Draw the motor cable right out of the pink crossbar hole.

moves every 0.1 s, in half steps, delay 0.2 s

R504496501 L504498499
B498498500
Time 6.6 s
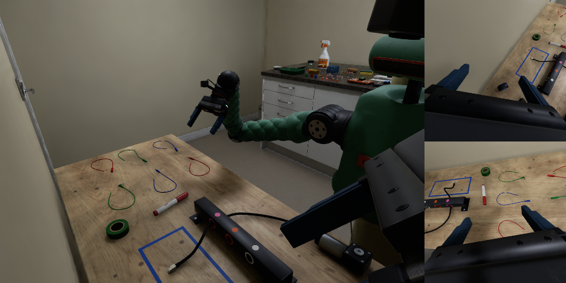C525 R484589470447565446428499569110e531642586 L506539278428567517545527585110e635591261

R502496499 B491495500
B482489500
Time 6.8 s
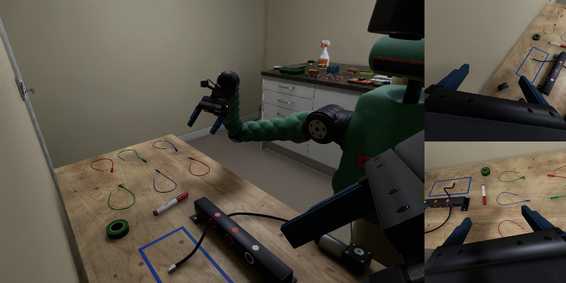C525 R484589470447566446428499569110e531642587 L506539278428568517545526585110e635591262

B474483500
L506490508 B467478500
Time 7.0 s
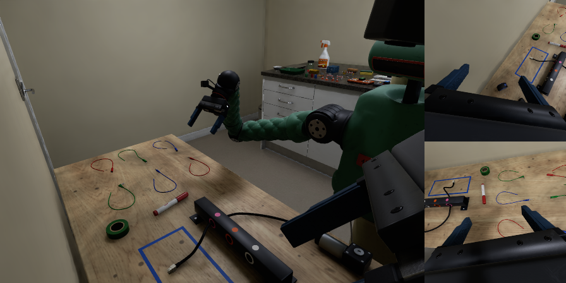C525 R485590472447566446428499569110e532642588 L507540280428568517545526585110e635591263

B458474500
B452470500
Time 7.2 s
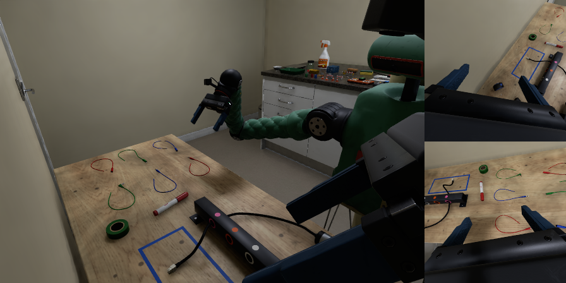C525 R488589481447565446428499569110e536642598 L511539290428567517545527585110e639590273

B447467500
B443464500
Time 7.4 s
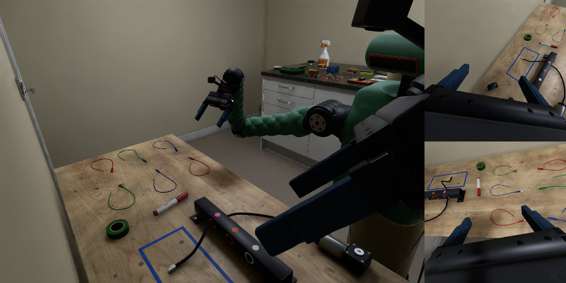C525 R493589492447565446428499569110e540642608 L515539301428568517545526585110e644590284

B441462500
B441463500
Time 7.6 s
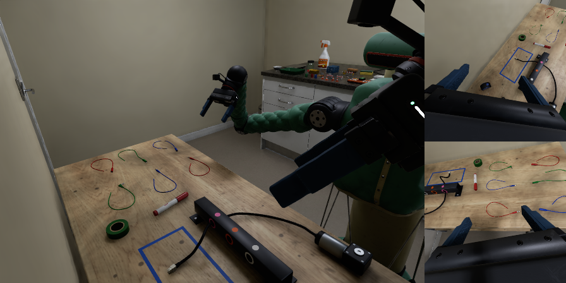C525 R498589505447565446428499569110e545642622 L520539314428568517545526585110e649591297

B442463500
B442463500
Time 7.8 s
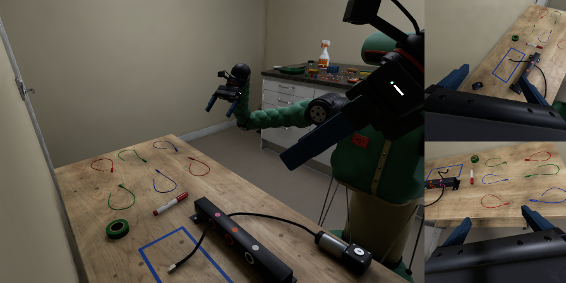C525 R503589519447565445428500569110e550642635 L526538328428567517545527585110e654590310

R504496501 B447467500
B452470499
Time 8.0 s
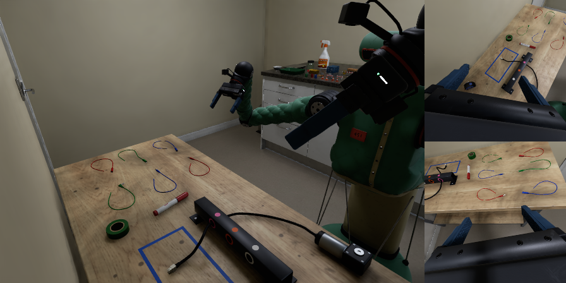C525 R508589532447565446428499569110e555642649 L531539341428567517545527585110e659591324

B458473499
B465477500
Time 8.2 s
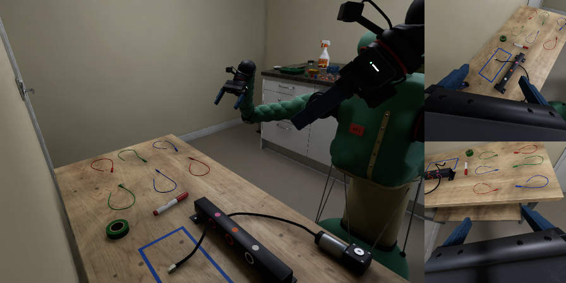C525 R512589541447565445428500569110e557642655 L534539350428567517545527585110e662591330

B473483500
B482489500
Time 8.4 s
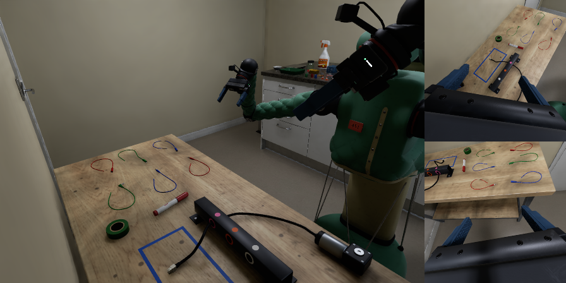C525 R515589551447565446428499569110e561641665 L538539359428567517545527585110e665591340

B490494500
hold
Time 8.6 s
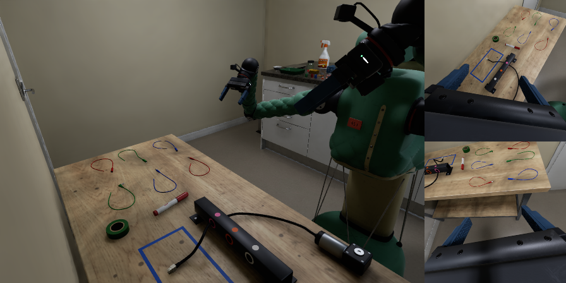C525 R518589557447565446428500569110e565641673 L540539366428568517545527585110e668591348

hold
hold
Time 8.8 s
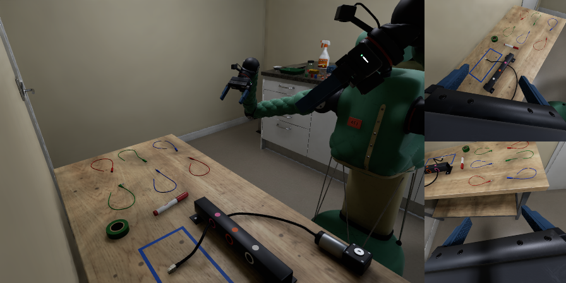C525 R518589558447565446428499569110e565641674 L541539366428567517545526585110e669591349

hold
hold
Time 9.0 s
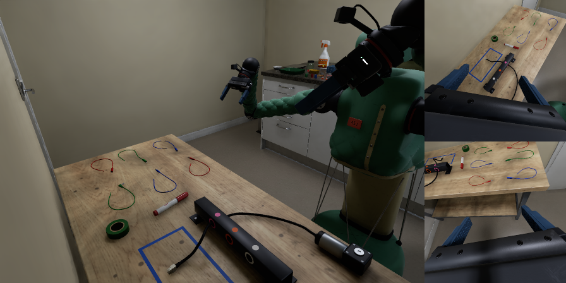C525 R518589557447566446428499569110e565642674 L540540366428568517545526585110e669591349

hold
hold
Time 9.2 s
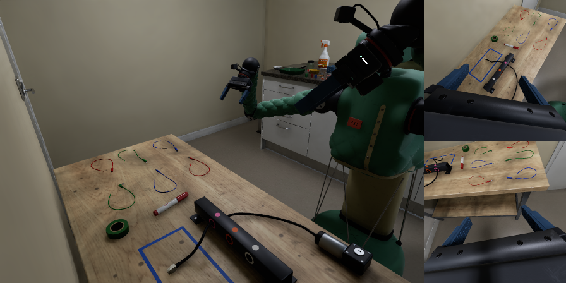C525 R518589558447565446428499569110e565642674 L540539367428568517545527585110e669591349

L501504502500498500460
L498514508502494501460
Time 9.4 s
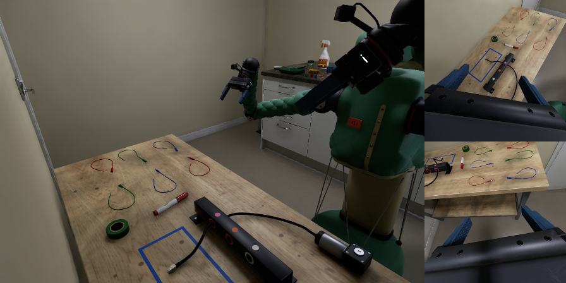C525 R518589558447565446428499569110e565642674 L541539367428568517545527585110e669591349

L493530517504488501460
L489548526506484502500
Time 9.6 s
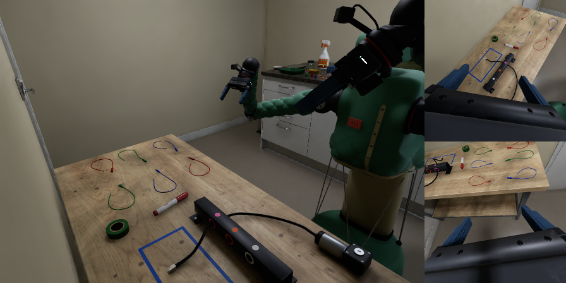C525 R518589558447565446428499569110e565642674 L540540367428568516544526586110e669591349

L482570537508476500460
L478584542508472500474
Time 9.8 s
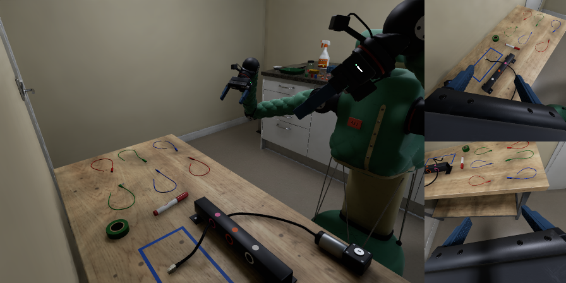C525 R518589558447565446428499569110e565642674 L538546370427567513538525589070e670595349

L475590547508470500500
L474596551510468501500
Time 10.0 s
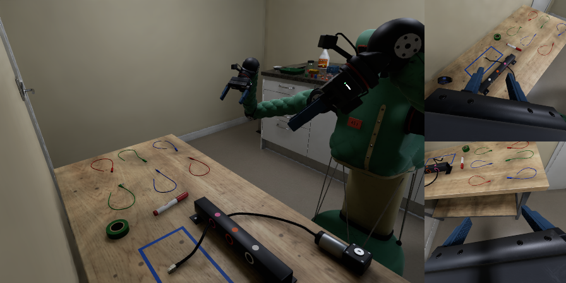C525 R518589558447565446428499569110e565642674 L536552373426567509531522592044e670597349

L474594549510468501500
L476596550510468501500
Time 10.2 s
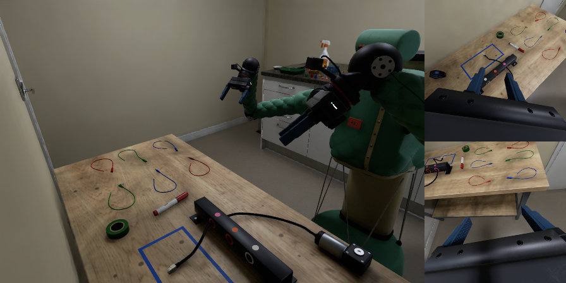C525 R518589558447565446428499569110e565642674 L533565380425566501517518597044e670604349

L477592548510468501500
L476594550510468501500
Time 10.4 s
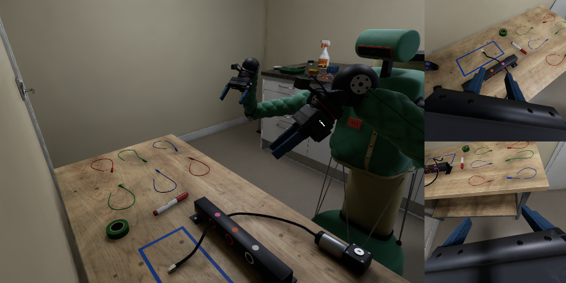C525 R518589558447565446428499569110e565642674 L530573383425566496509516598044e669607349

L477594548510468501500
L476594550510468501500
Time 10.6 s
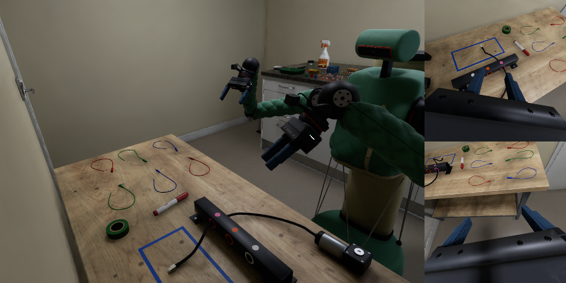C525 R518589558447565446428499569110e565642674 L527586390426567488494511599044e665614352

L475592545510466501500
L476590543510466501500
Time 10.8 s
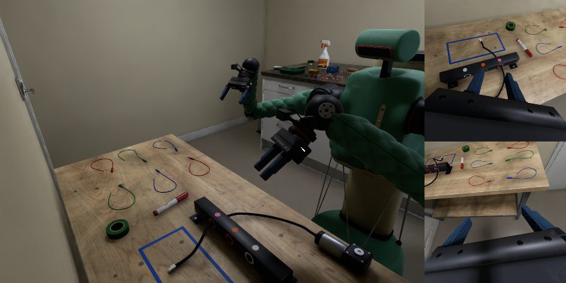C525 R518589558447565446428499569110e565642674 L525593394427567484485508599044e664616353

L481570530508470500500
L484554521506476502500
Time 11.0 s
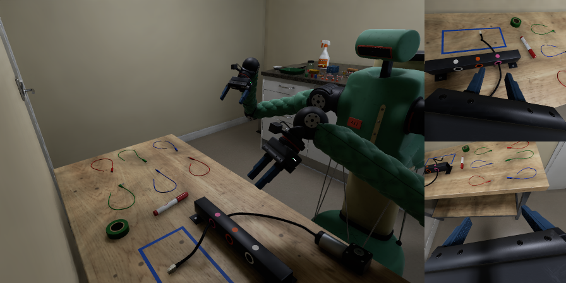C525 R518589558447565446428499569110e565642674 L522603399430567477473504596044e660622356

L480548511504486501500
L477550508
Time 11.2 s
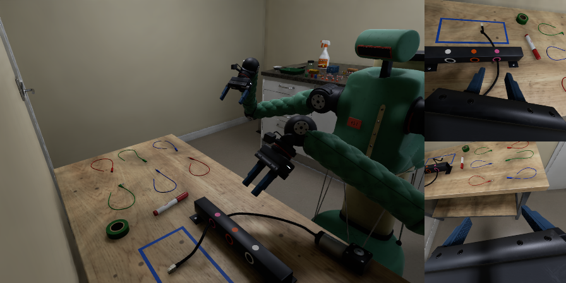C525 R518589558447565446428499569110e565642674 L519612402433568471461501592044e654627360

L473548501
L469548498
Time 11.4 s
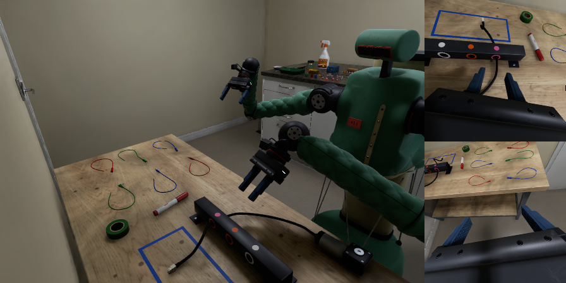C525 R518589558447565446428499569110e565641674 L516618403433568470459500591044e653630361

L469548492
L470544488
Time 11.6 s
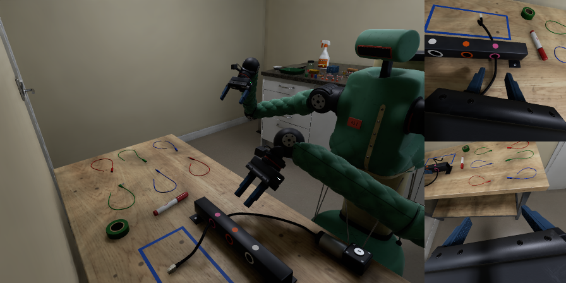C525 R518589558447565446428499569110e565641674 L513623403433568470459500591044e652633363

L473536486
L478524490
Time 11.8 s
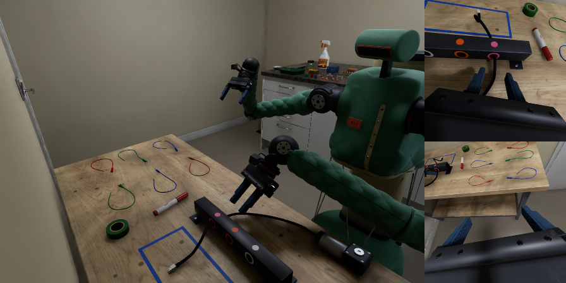C525 R518589558447565446428499569110e565641674 L509628402434569470460501591044e651635364

L489514493
hold
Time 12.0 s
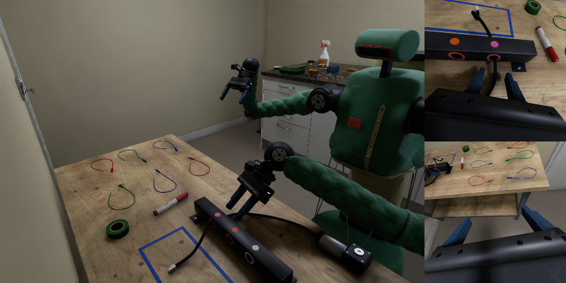C525 R518589558447565446428499569110e565641674 L506631400433568470460501591044e650636365

L502498501
hold
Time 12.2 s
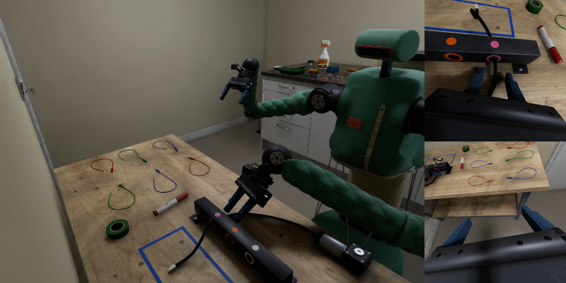C525 R518589558447565446428499569110e565641674 L506632400433568470460501591044e650636365

hold
hold
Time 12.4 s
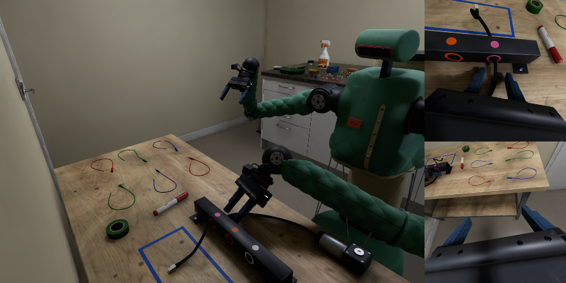C525 R518589558447565446428499569110e565641674 L506632400433568470460500591044e650637365

L504494499
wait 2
L504496501
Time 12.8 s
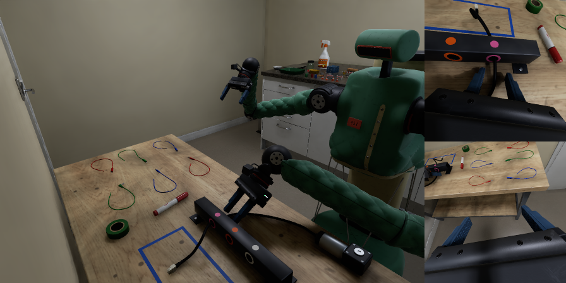C525 R518589558447565446428499569110e565641674 L506632400433568470460500591044e650637365

hold
hold
L502496499500498500460
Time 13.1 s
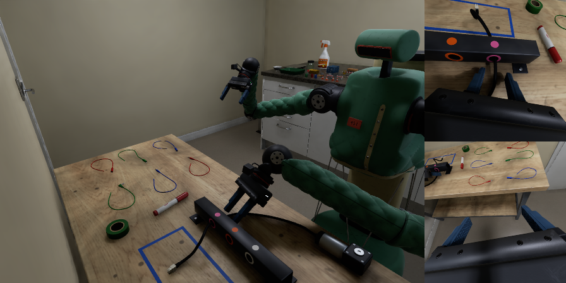C525 R518589558447565446428499569110e565641674 L506632400433568470460500591044e650636365

L502496499500498500460
L502498501500500500460
L502498501500500500462
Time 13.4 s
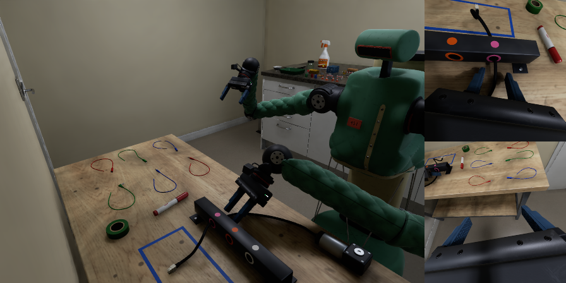C525 R518589558447565446428499569110e565641674 L506632400434568470459501591044e650636365

hold
hold
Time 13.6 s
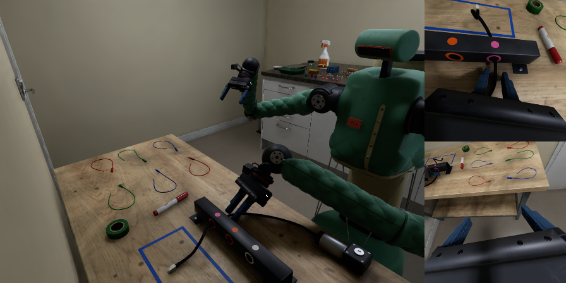C525 R518589558447565446428499569110e565641674 L506632400434568470459501591016e650636365

L504496507500504500500
L506496516502512501500
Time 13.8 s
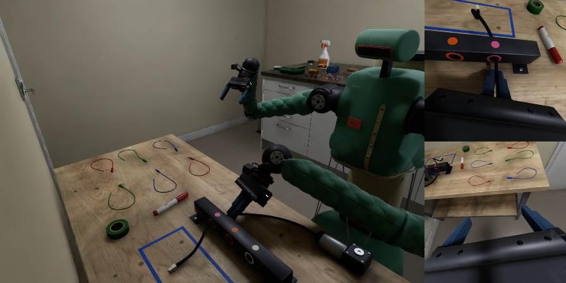C525 R518589558447565446428499569110e565641674 L506632400434568469459501591006e650636365

L511496530502520501500
L515494543502526501500
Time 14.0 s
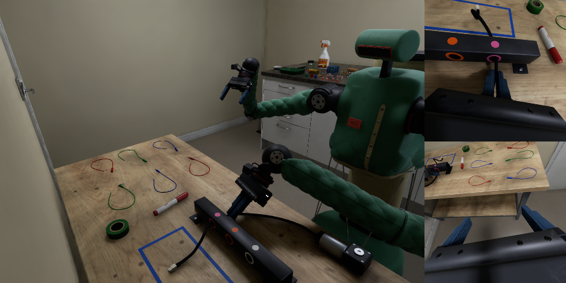C525 R518589558447565446428499569110e565642674 L507632401433568470460501592006e650636365

L520492555500532500500
L525490561501538498500
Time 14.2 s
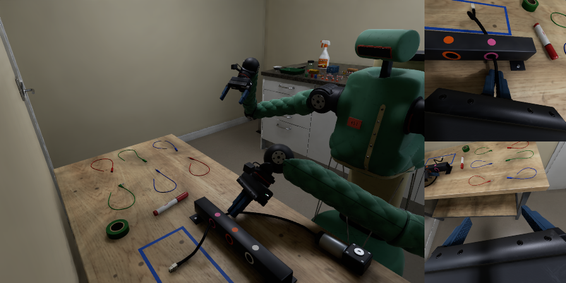C525 R518589557447565446428499569110e565642674 L508631404431568475466500594006e652637364

L529488562502540499500
L534486559502540499500
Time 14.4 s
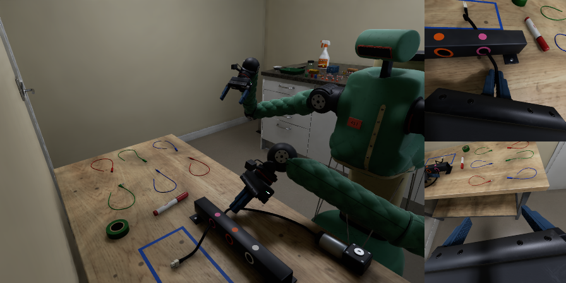C525 R518589557447565446428499569110e565642674 L510631409429568483477501597006e653637363

L538488558501540498500
L542492551501540498500
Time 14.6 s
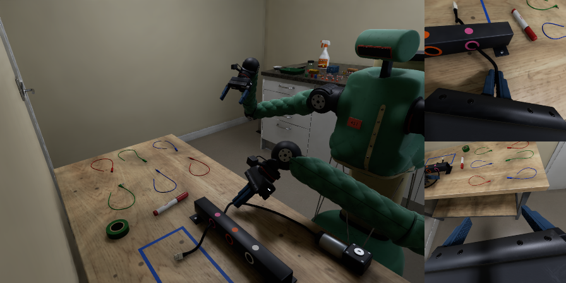C525 R518589558447565446428499569110e565642674 L511630414428569490487500599006e654637363

L545494547501538498500
L548496544501538498500
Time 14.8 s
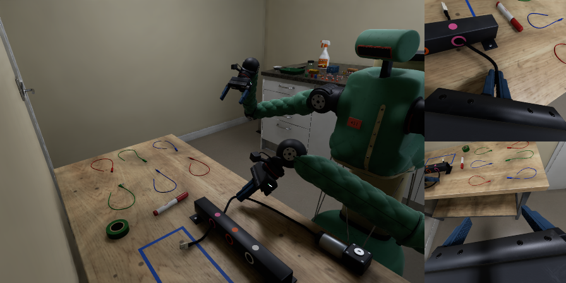C525 R518589558447565446428499569110e565642674 L515630420428570500501500600006e657637362

L553496541501536498500
L558494538501534498500
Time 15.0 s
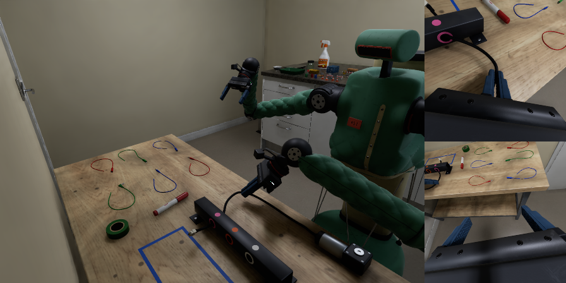C525 R518589558447565446428499569110e565642674 L520629425429570510514500599006e659637360

L557492534501530498500
L551492524501526498500
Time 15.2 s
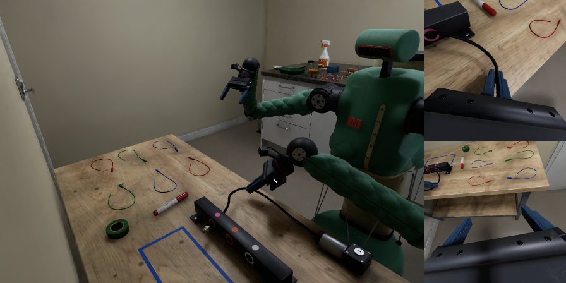C525 R518589558447565446428499569110e565642674 L525629429432570519527500596006e663637359

L541488515500518500500
L532484504500506500500
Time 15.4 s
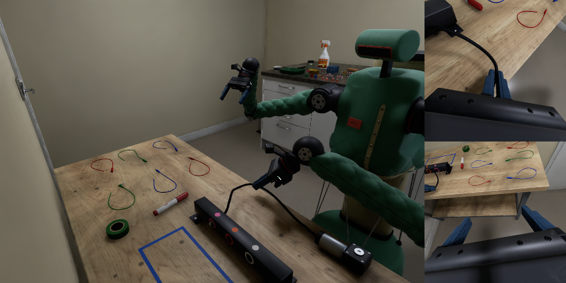C525 R518589558447565446428499569110e565642674 L531629433435571526538500593006e666637357

L523482498501496498500
L520480495501494498500
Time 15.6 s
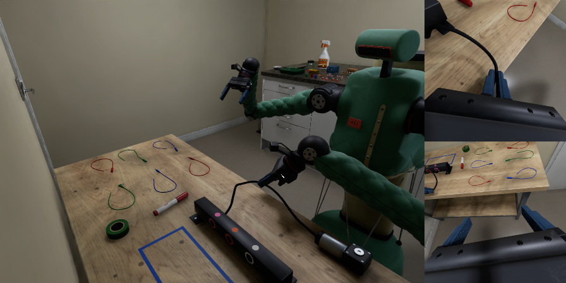C525 R518589558447565446428499569110e565642674 L536627435437571531545500590006e669637356

L521478493500492500500
L521478491500494500500
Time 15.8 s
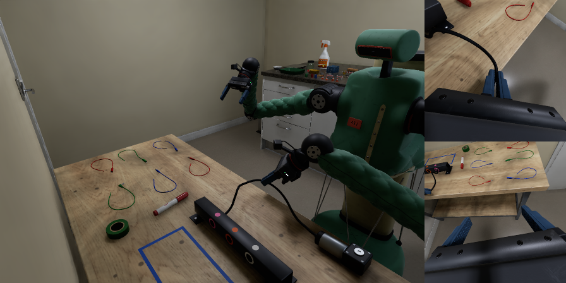C525 R518589558447565446428499569110e565642674 L538626435437571530542500591006e670636355

L521478491498494499500
L519478493498492499500
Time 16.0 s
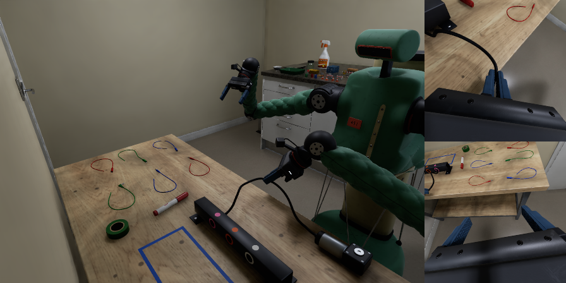C525 R518589558447565446428499569110e565642674 L540624434436571528540500592006e671635354

L518480495
L518482495500496500500
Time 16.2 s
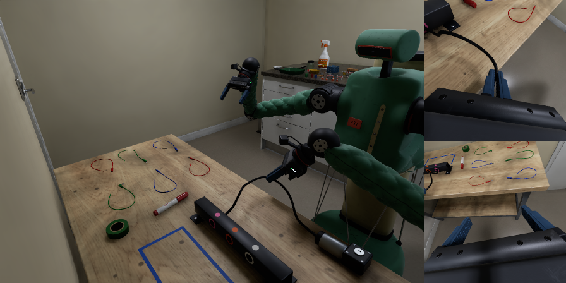C525 R518589558447565446428499569110e565642674 L541622433435572527538500592006e672634354

L520486495
L519488497
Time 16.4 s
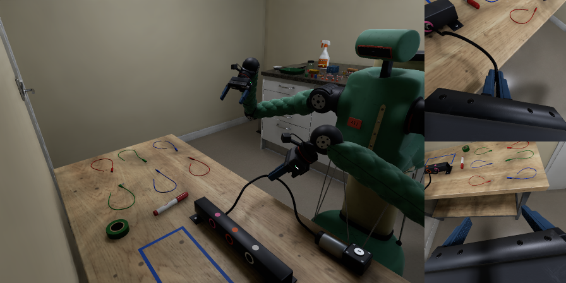C525 R518589558447565446428499569110e565642674 L543620433435572525536500593006e673633353

L519488497500498500500
L517488498
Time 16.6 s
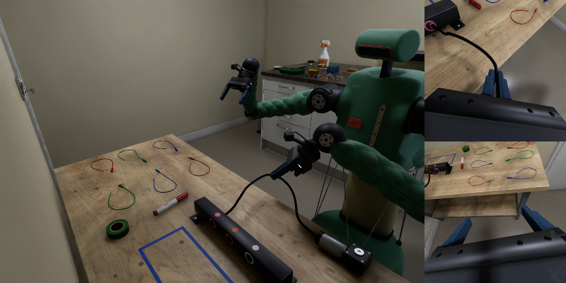C525 R518589558447565446428499569110e565642674 L545619432435572524535500594006e674632353

L515490500
L510492501
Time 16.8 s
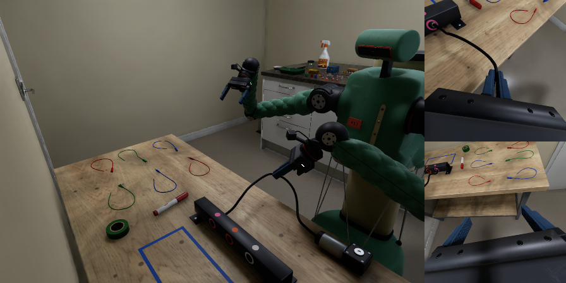C525 R518589558447565446428499569110e565642674 L546618432434572523533500594006e675632352

hold
L506496502
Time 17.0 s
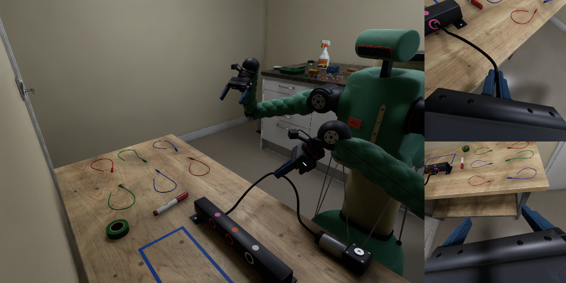C525 R518589558447565446428499569110e565642674 L547618432434572523533500594006e675632352

hold
L502500499500494500500
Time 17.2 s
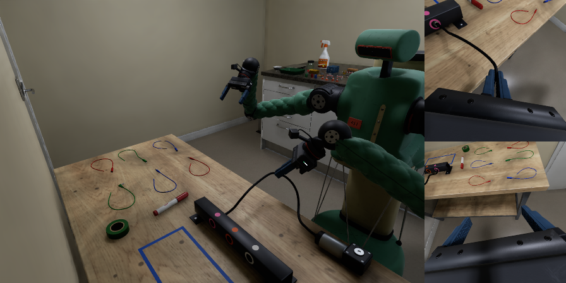C525 R518589558447565446428499569110e565642674 L547617432434572523533500594006e675632352

L496506493500482500500
L494506490500474500500
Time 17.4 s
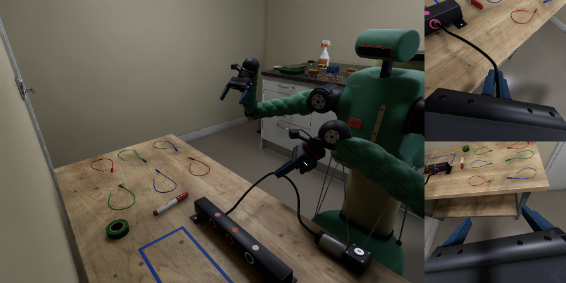C525 R518589558447565446428499569110e565642674 L547618431434572522531500595006e675632352

L499504489500476500500
L506500491500482500500
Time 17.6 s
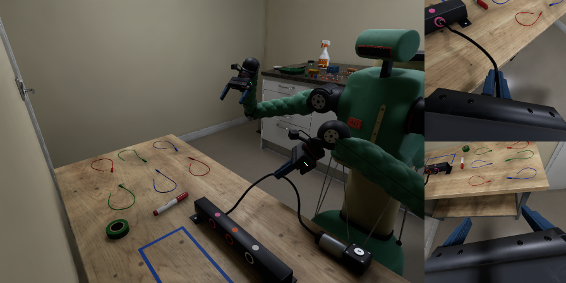C525 R518589558447565446428499569110e565642674 L546618431432572517525500597006e675632352

L512496493500490500500
L516492496
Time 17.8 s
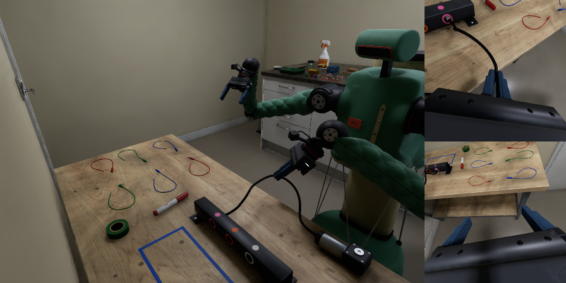C525 R518589558447565446428499569110e565642674 L546619430431572511516500599006e674632353

L516490496500498500500
L516490496
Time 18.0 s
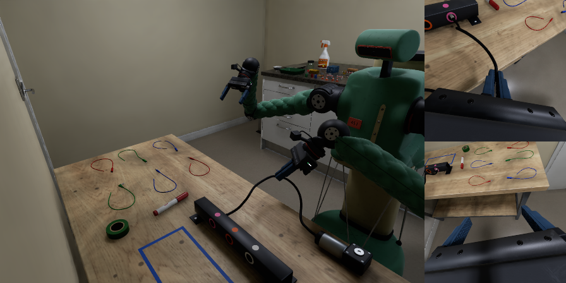C525 R518589558447565446428499569110e565642674 L547619429431572510514500599006e674632352

L516490496500498500500
L511492497
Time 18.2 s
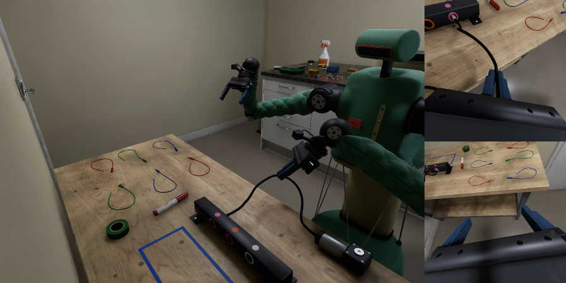C525 R518589558447565446428499569110e565642674 L549618429431572509513500599006e675632352

hold
hold
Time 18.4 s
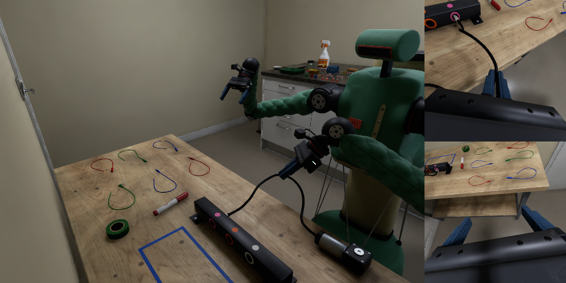C525 R518589558447565446428499569110e565642674 L550617428431571509512500599006e676631351

hold
L506502508500512500500
L510506515500522500500
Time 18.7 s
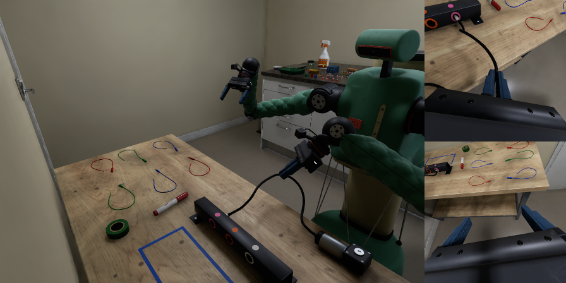C525 R518589558447565446428499569110e565642674 L550617428431572509513500599006e676631351

L511508520500530500500
L509508519500532500500
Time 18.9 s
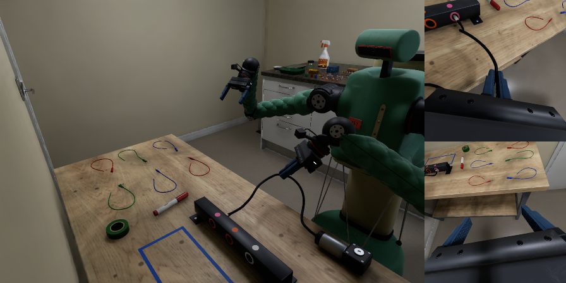C525 R518589558447565446428499569110e565642674 L551617430431572512518500598006e677632351

L507510519500534500500e509504498
L507512519500532500500e504508501
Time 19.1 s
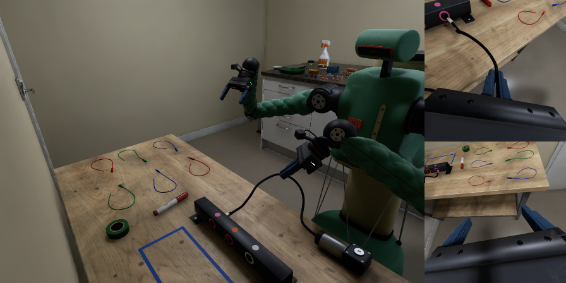C525 R518589558447565446428499569110e565642674 L551618431433572518526500597006e678632351

L503520521500530500500e499514504
L496528524500524500500e492522508
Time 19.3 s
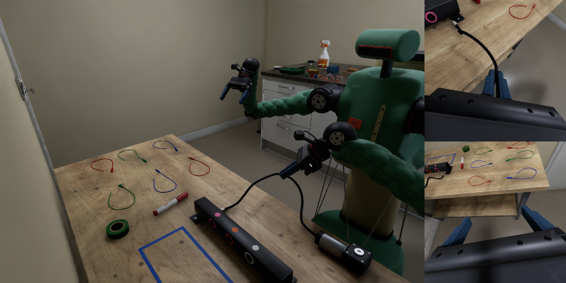C525 R518589558447565446428499569110e565642674 L552620434436572528540500592006e680633351

L485534519500518500500
L474532512500512500500
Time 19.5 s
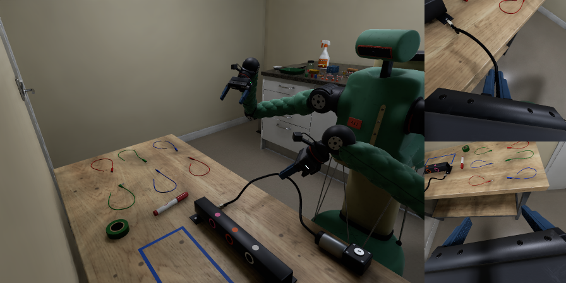C525 R518589558447565446428499569110e565642674 L552622436439572533547500588006e679634351

L462526504500506500500
L456518501
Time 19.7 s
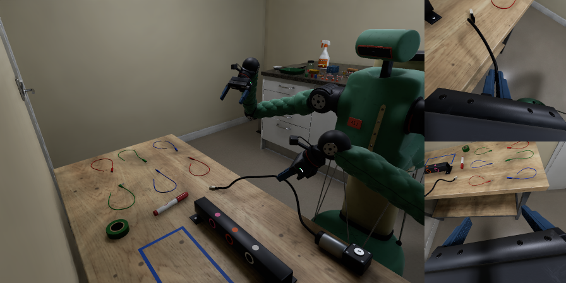C525 R518589558447565446428499569110e565642674 L549627438442572538554500584006e677637353

L461514498
L468510497
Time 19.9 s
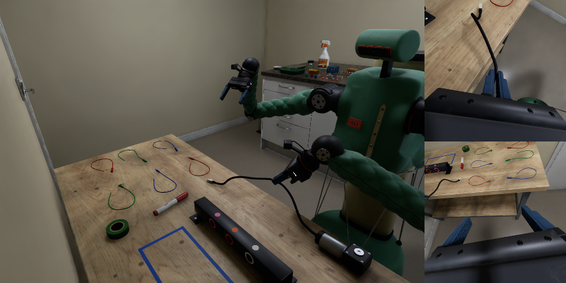C525 R518589558447565446428499569110e565642674 L546629438442572539556500583006e675638354

L482504497
hold
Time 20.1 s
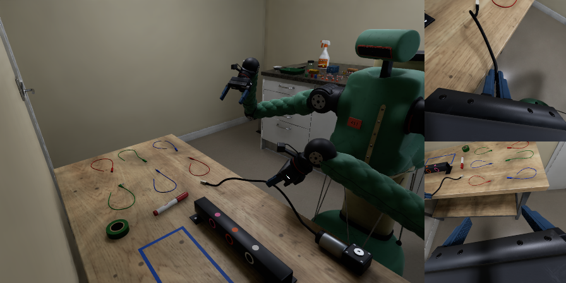C525 R518589558447565446428499569110e565642674 L541631438443572539556500583006e671639356

hold
hold
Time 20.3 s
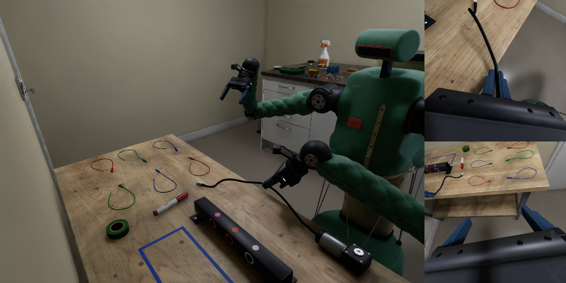C525 R518589558447565446428499569110e565642674 L539632438442572539556500583006e671639356

L502496501502500501538
hold
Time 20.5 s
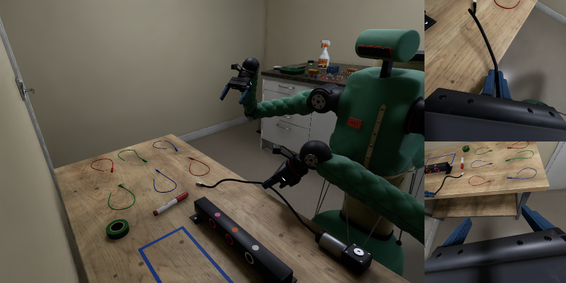C525 R518589558447565446428499569110e565642674 L539632438442572538556500583006e671639356

hold
hold
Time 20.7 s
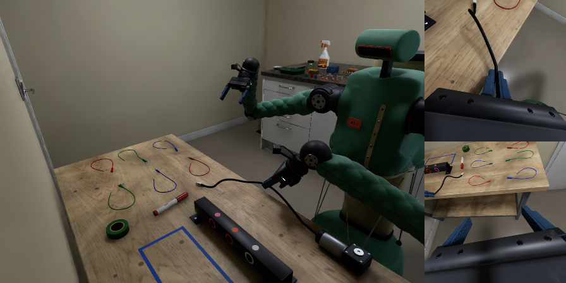C525 R518589558447565446428499569110e565642674 L539632438442572539556500583006e671639356

L502498501
hold
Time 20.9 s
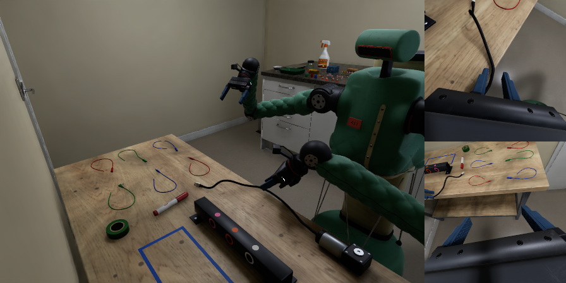C525 R518589558447565446428499569110e565642674 L539632438442572539556500583041e671639356

L504496499
L512486495
L524472488
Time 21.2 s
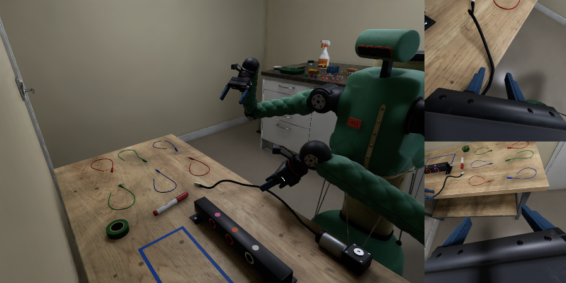C525 R518589558447565446428499569110e565642674 L539632438442572539556499583044e671639356

L536458481
L543450479
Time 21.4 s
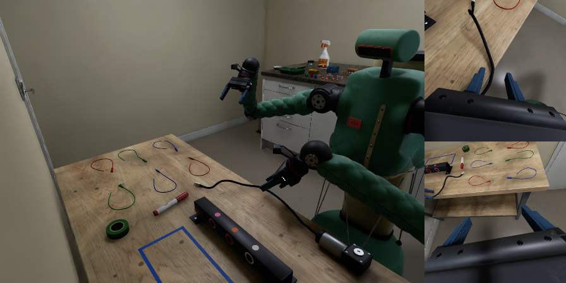C525 R518589558447565446428499569110e565642674 L540630437442572539556499583044e672638355

L545438481
L542434484
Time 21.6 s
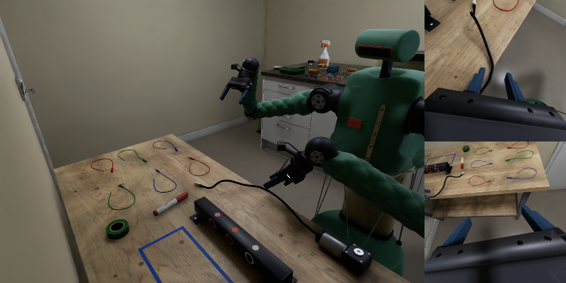C525 R518589558447565446428499569110e565642674 L544626435442572539556500583044e676635353

L538430492
L534430499
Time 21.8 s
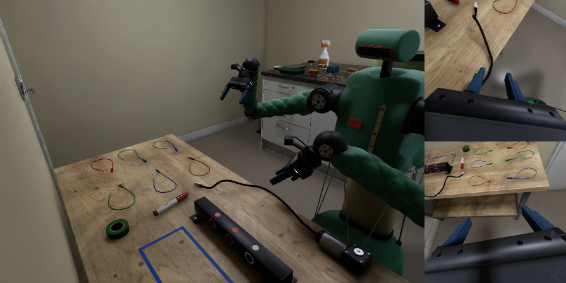C525 R518589558447565446428499569110e565642674 L549619433442572539556500583044e678632351

L527440501
L521454499
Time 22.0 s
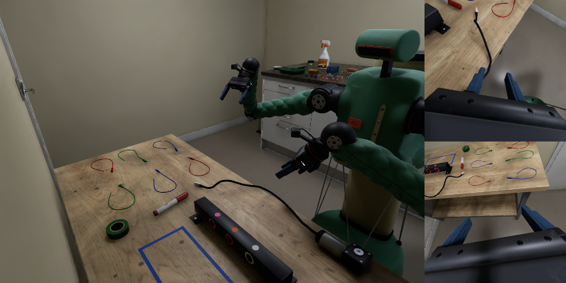C525 R518589558447565446428499569110e565642674 L551614433442572539555500583044e678630351

L513476499
hold
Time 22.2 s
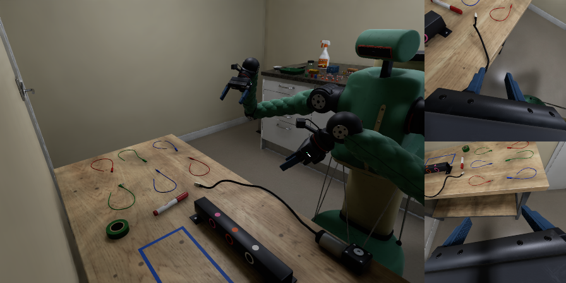C525 R518589558447565446428499569110e565642674 L554606433442572539556500583044e678626349

hold
hold
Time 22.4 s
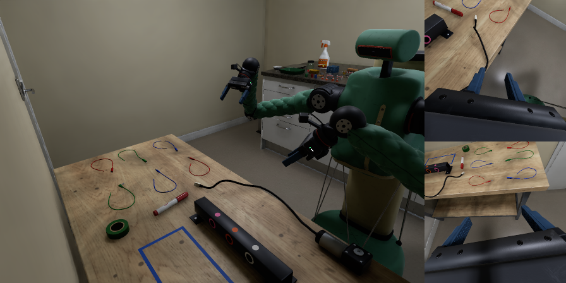C525 R518589558447565446428499569110e565642674 L555605433442572539556500583044e679625349

hold
hold
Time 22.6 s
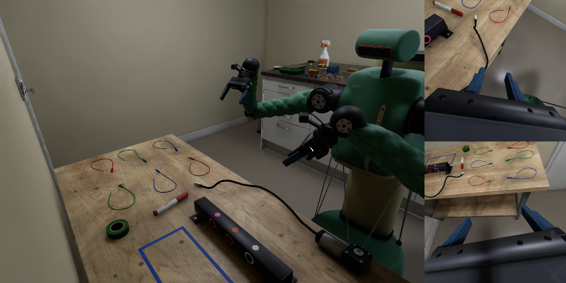C525 R518589558447565446428499569110e565642674 L555605433442572539556499583044e679625349

hold
hold
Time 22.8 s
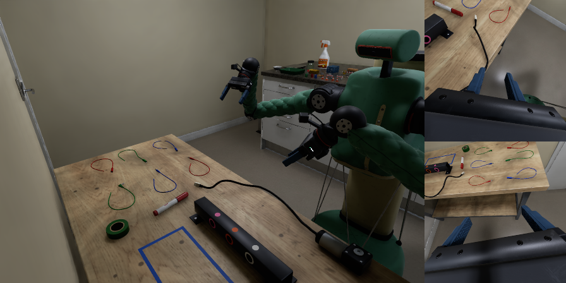C525 R518589558447565446428499569110e565642674 L555605433442572539556499583044e679625349

hold
hold
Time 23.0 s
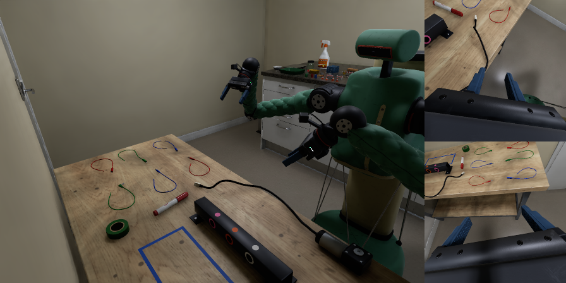C525 R518589558447565446428499569110e565642674 L555605433442572539556499583044e679625349

hold
hold
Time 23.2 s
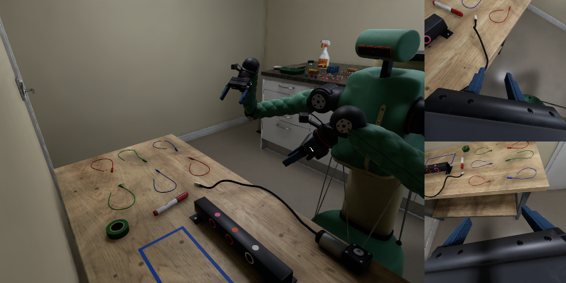C525 R518589558447565446428499569110e565642674 L555605433442572539556499583044e679625349

done
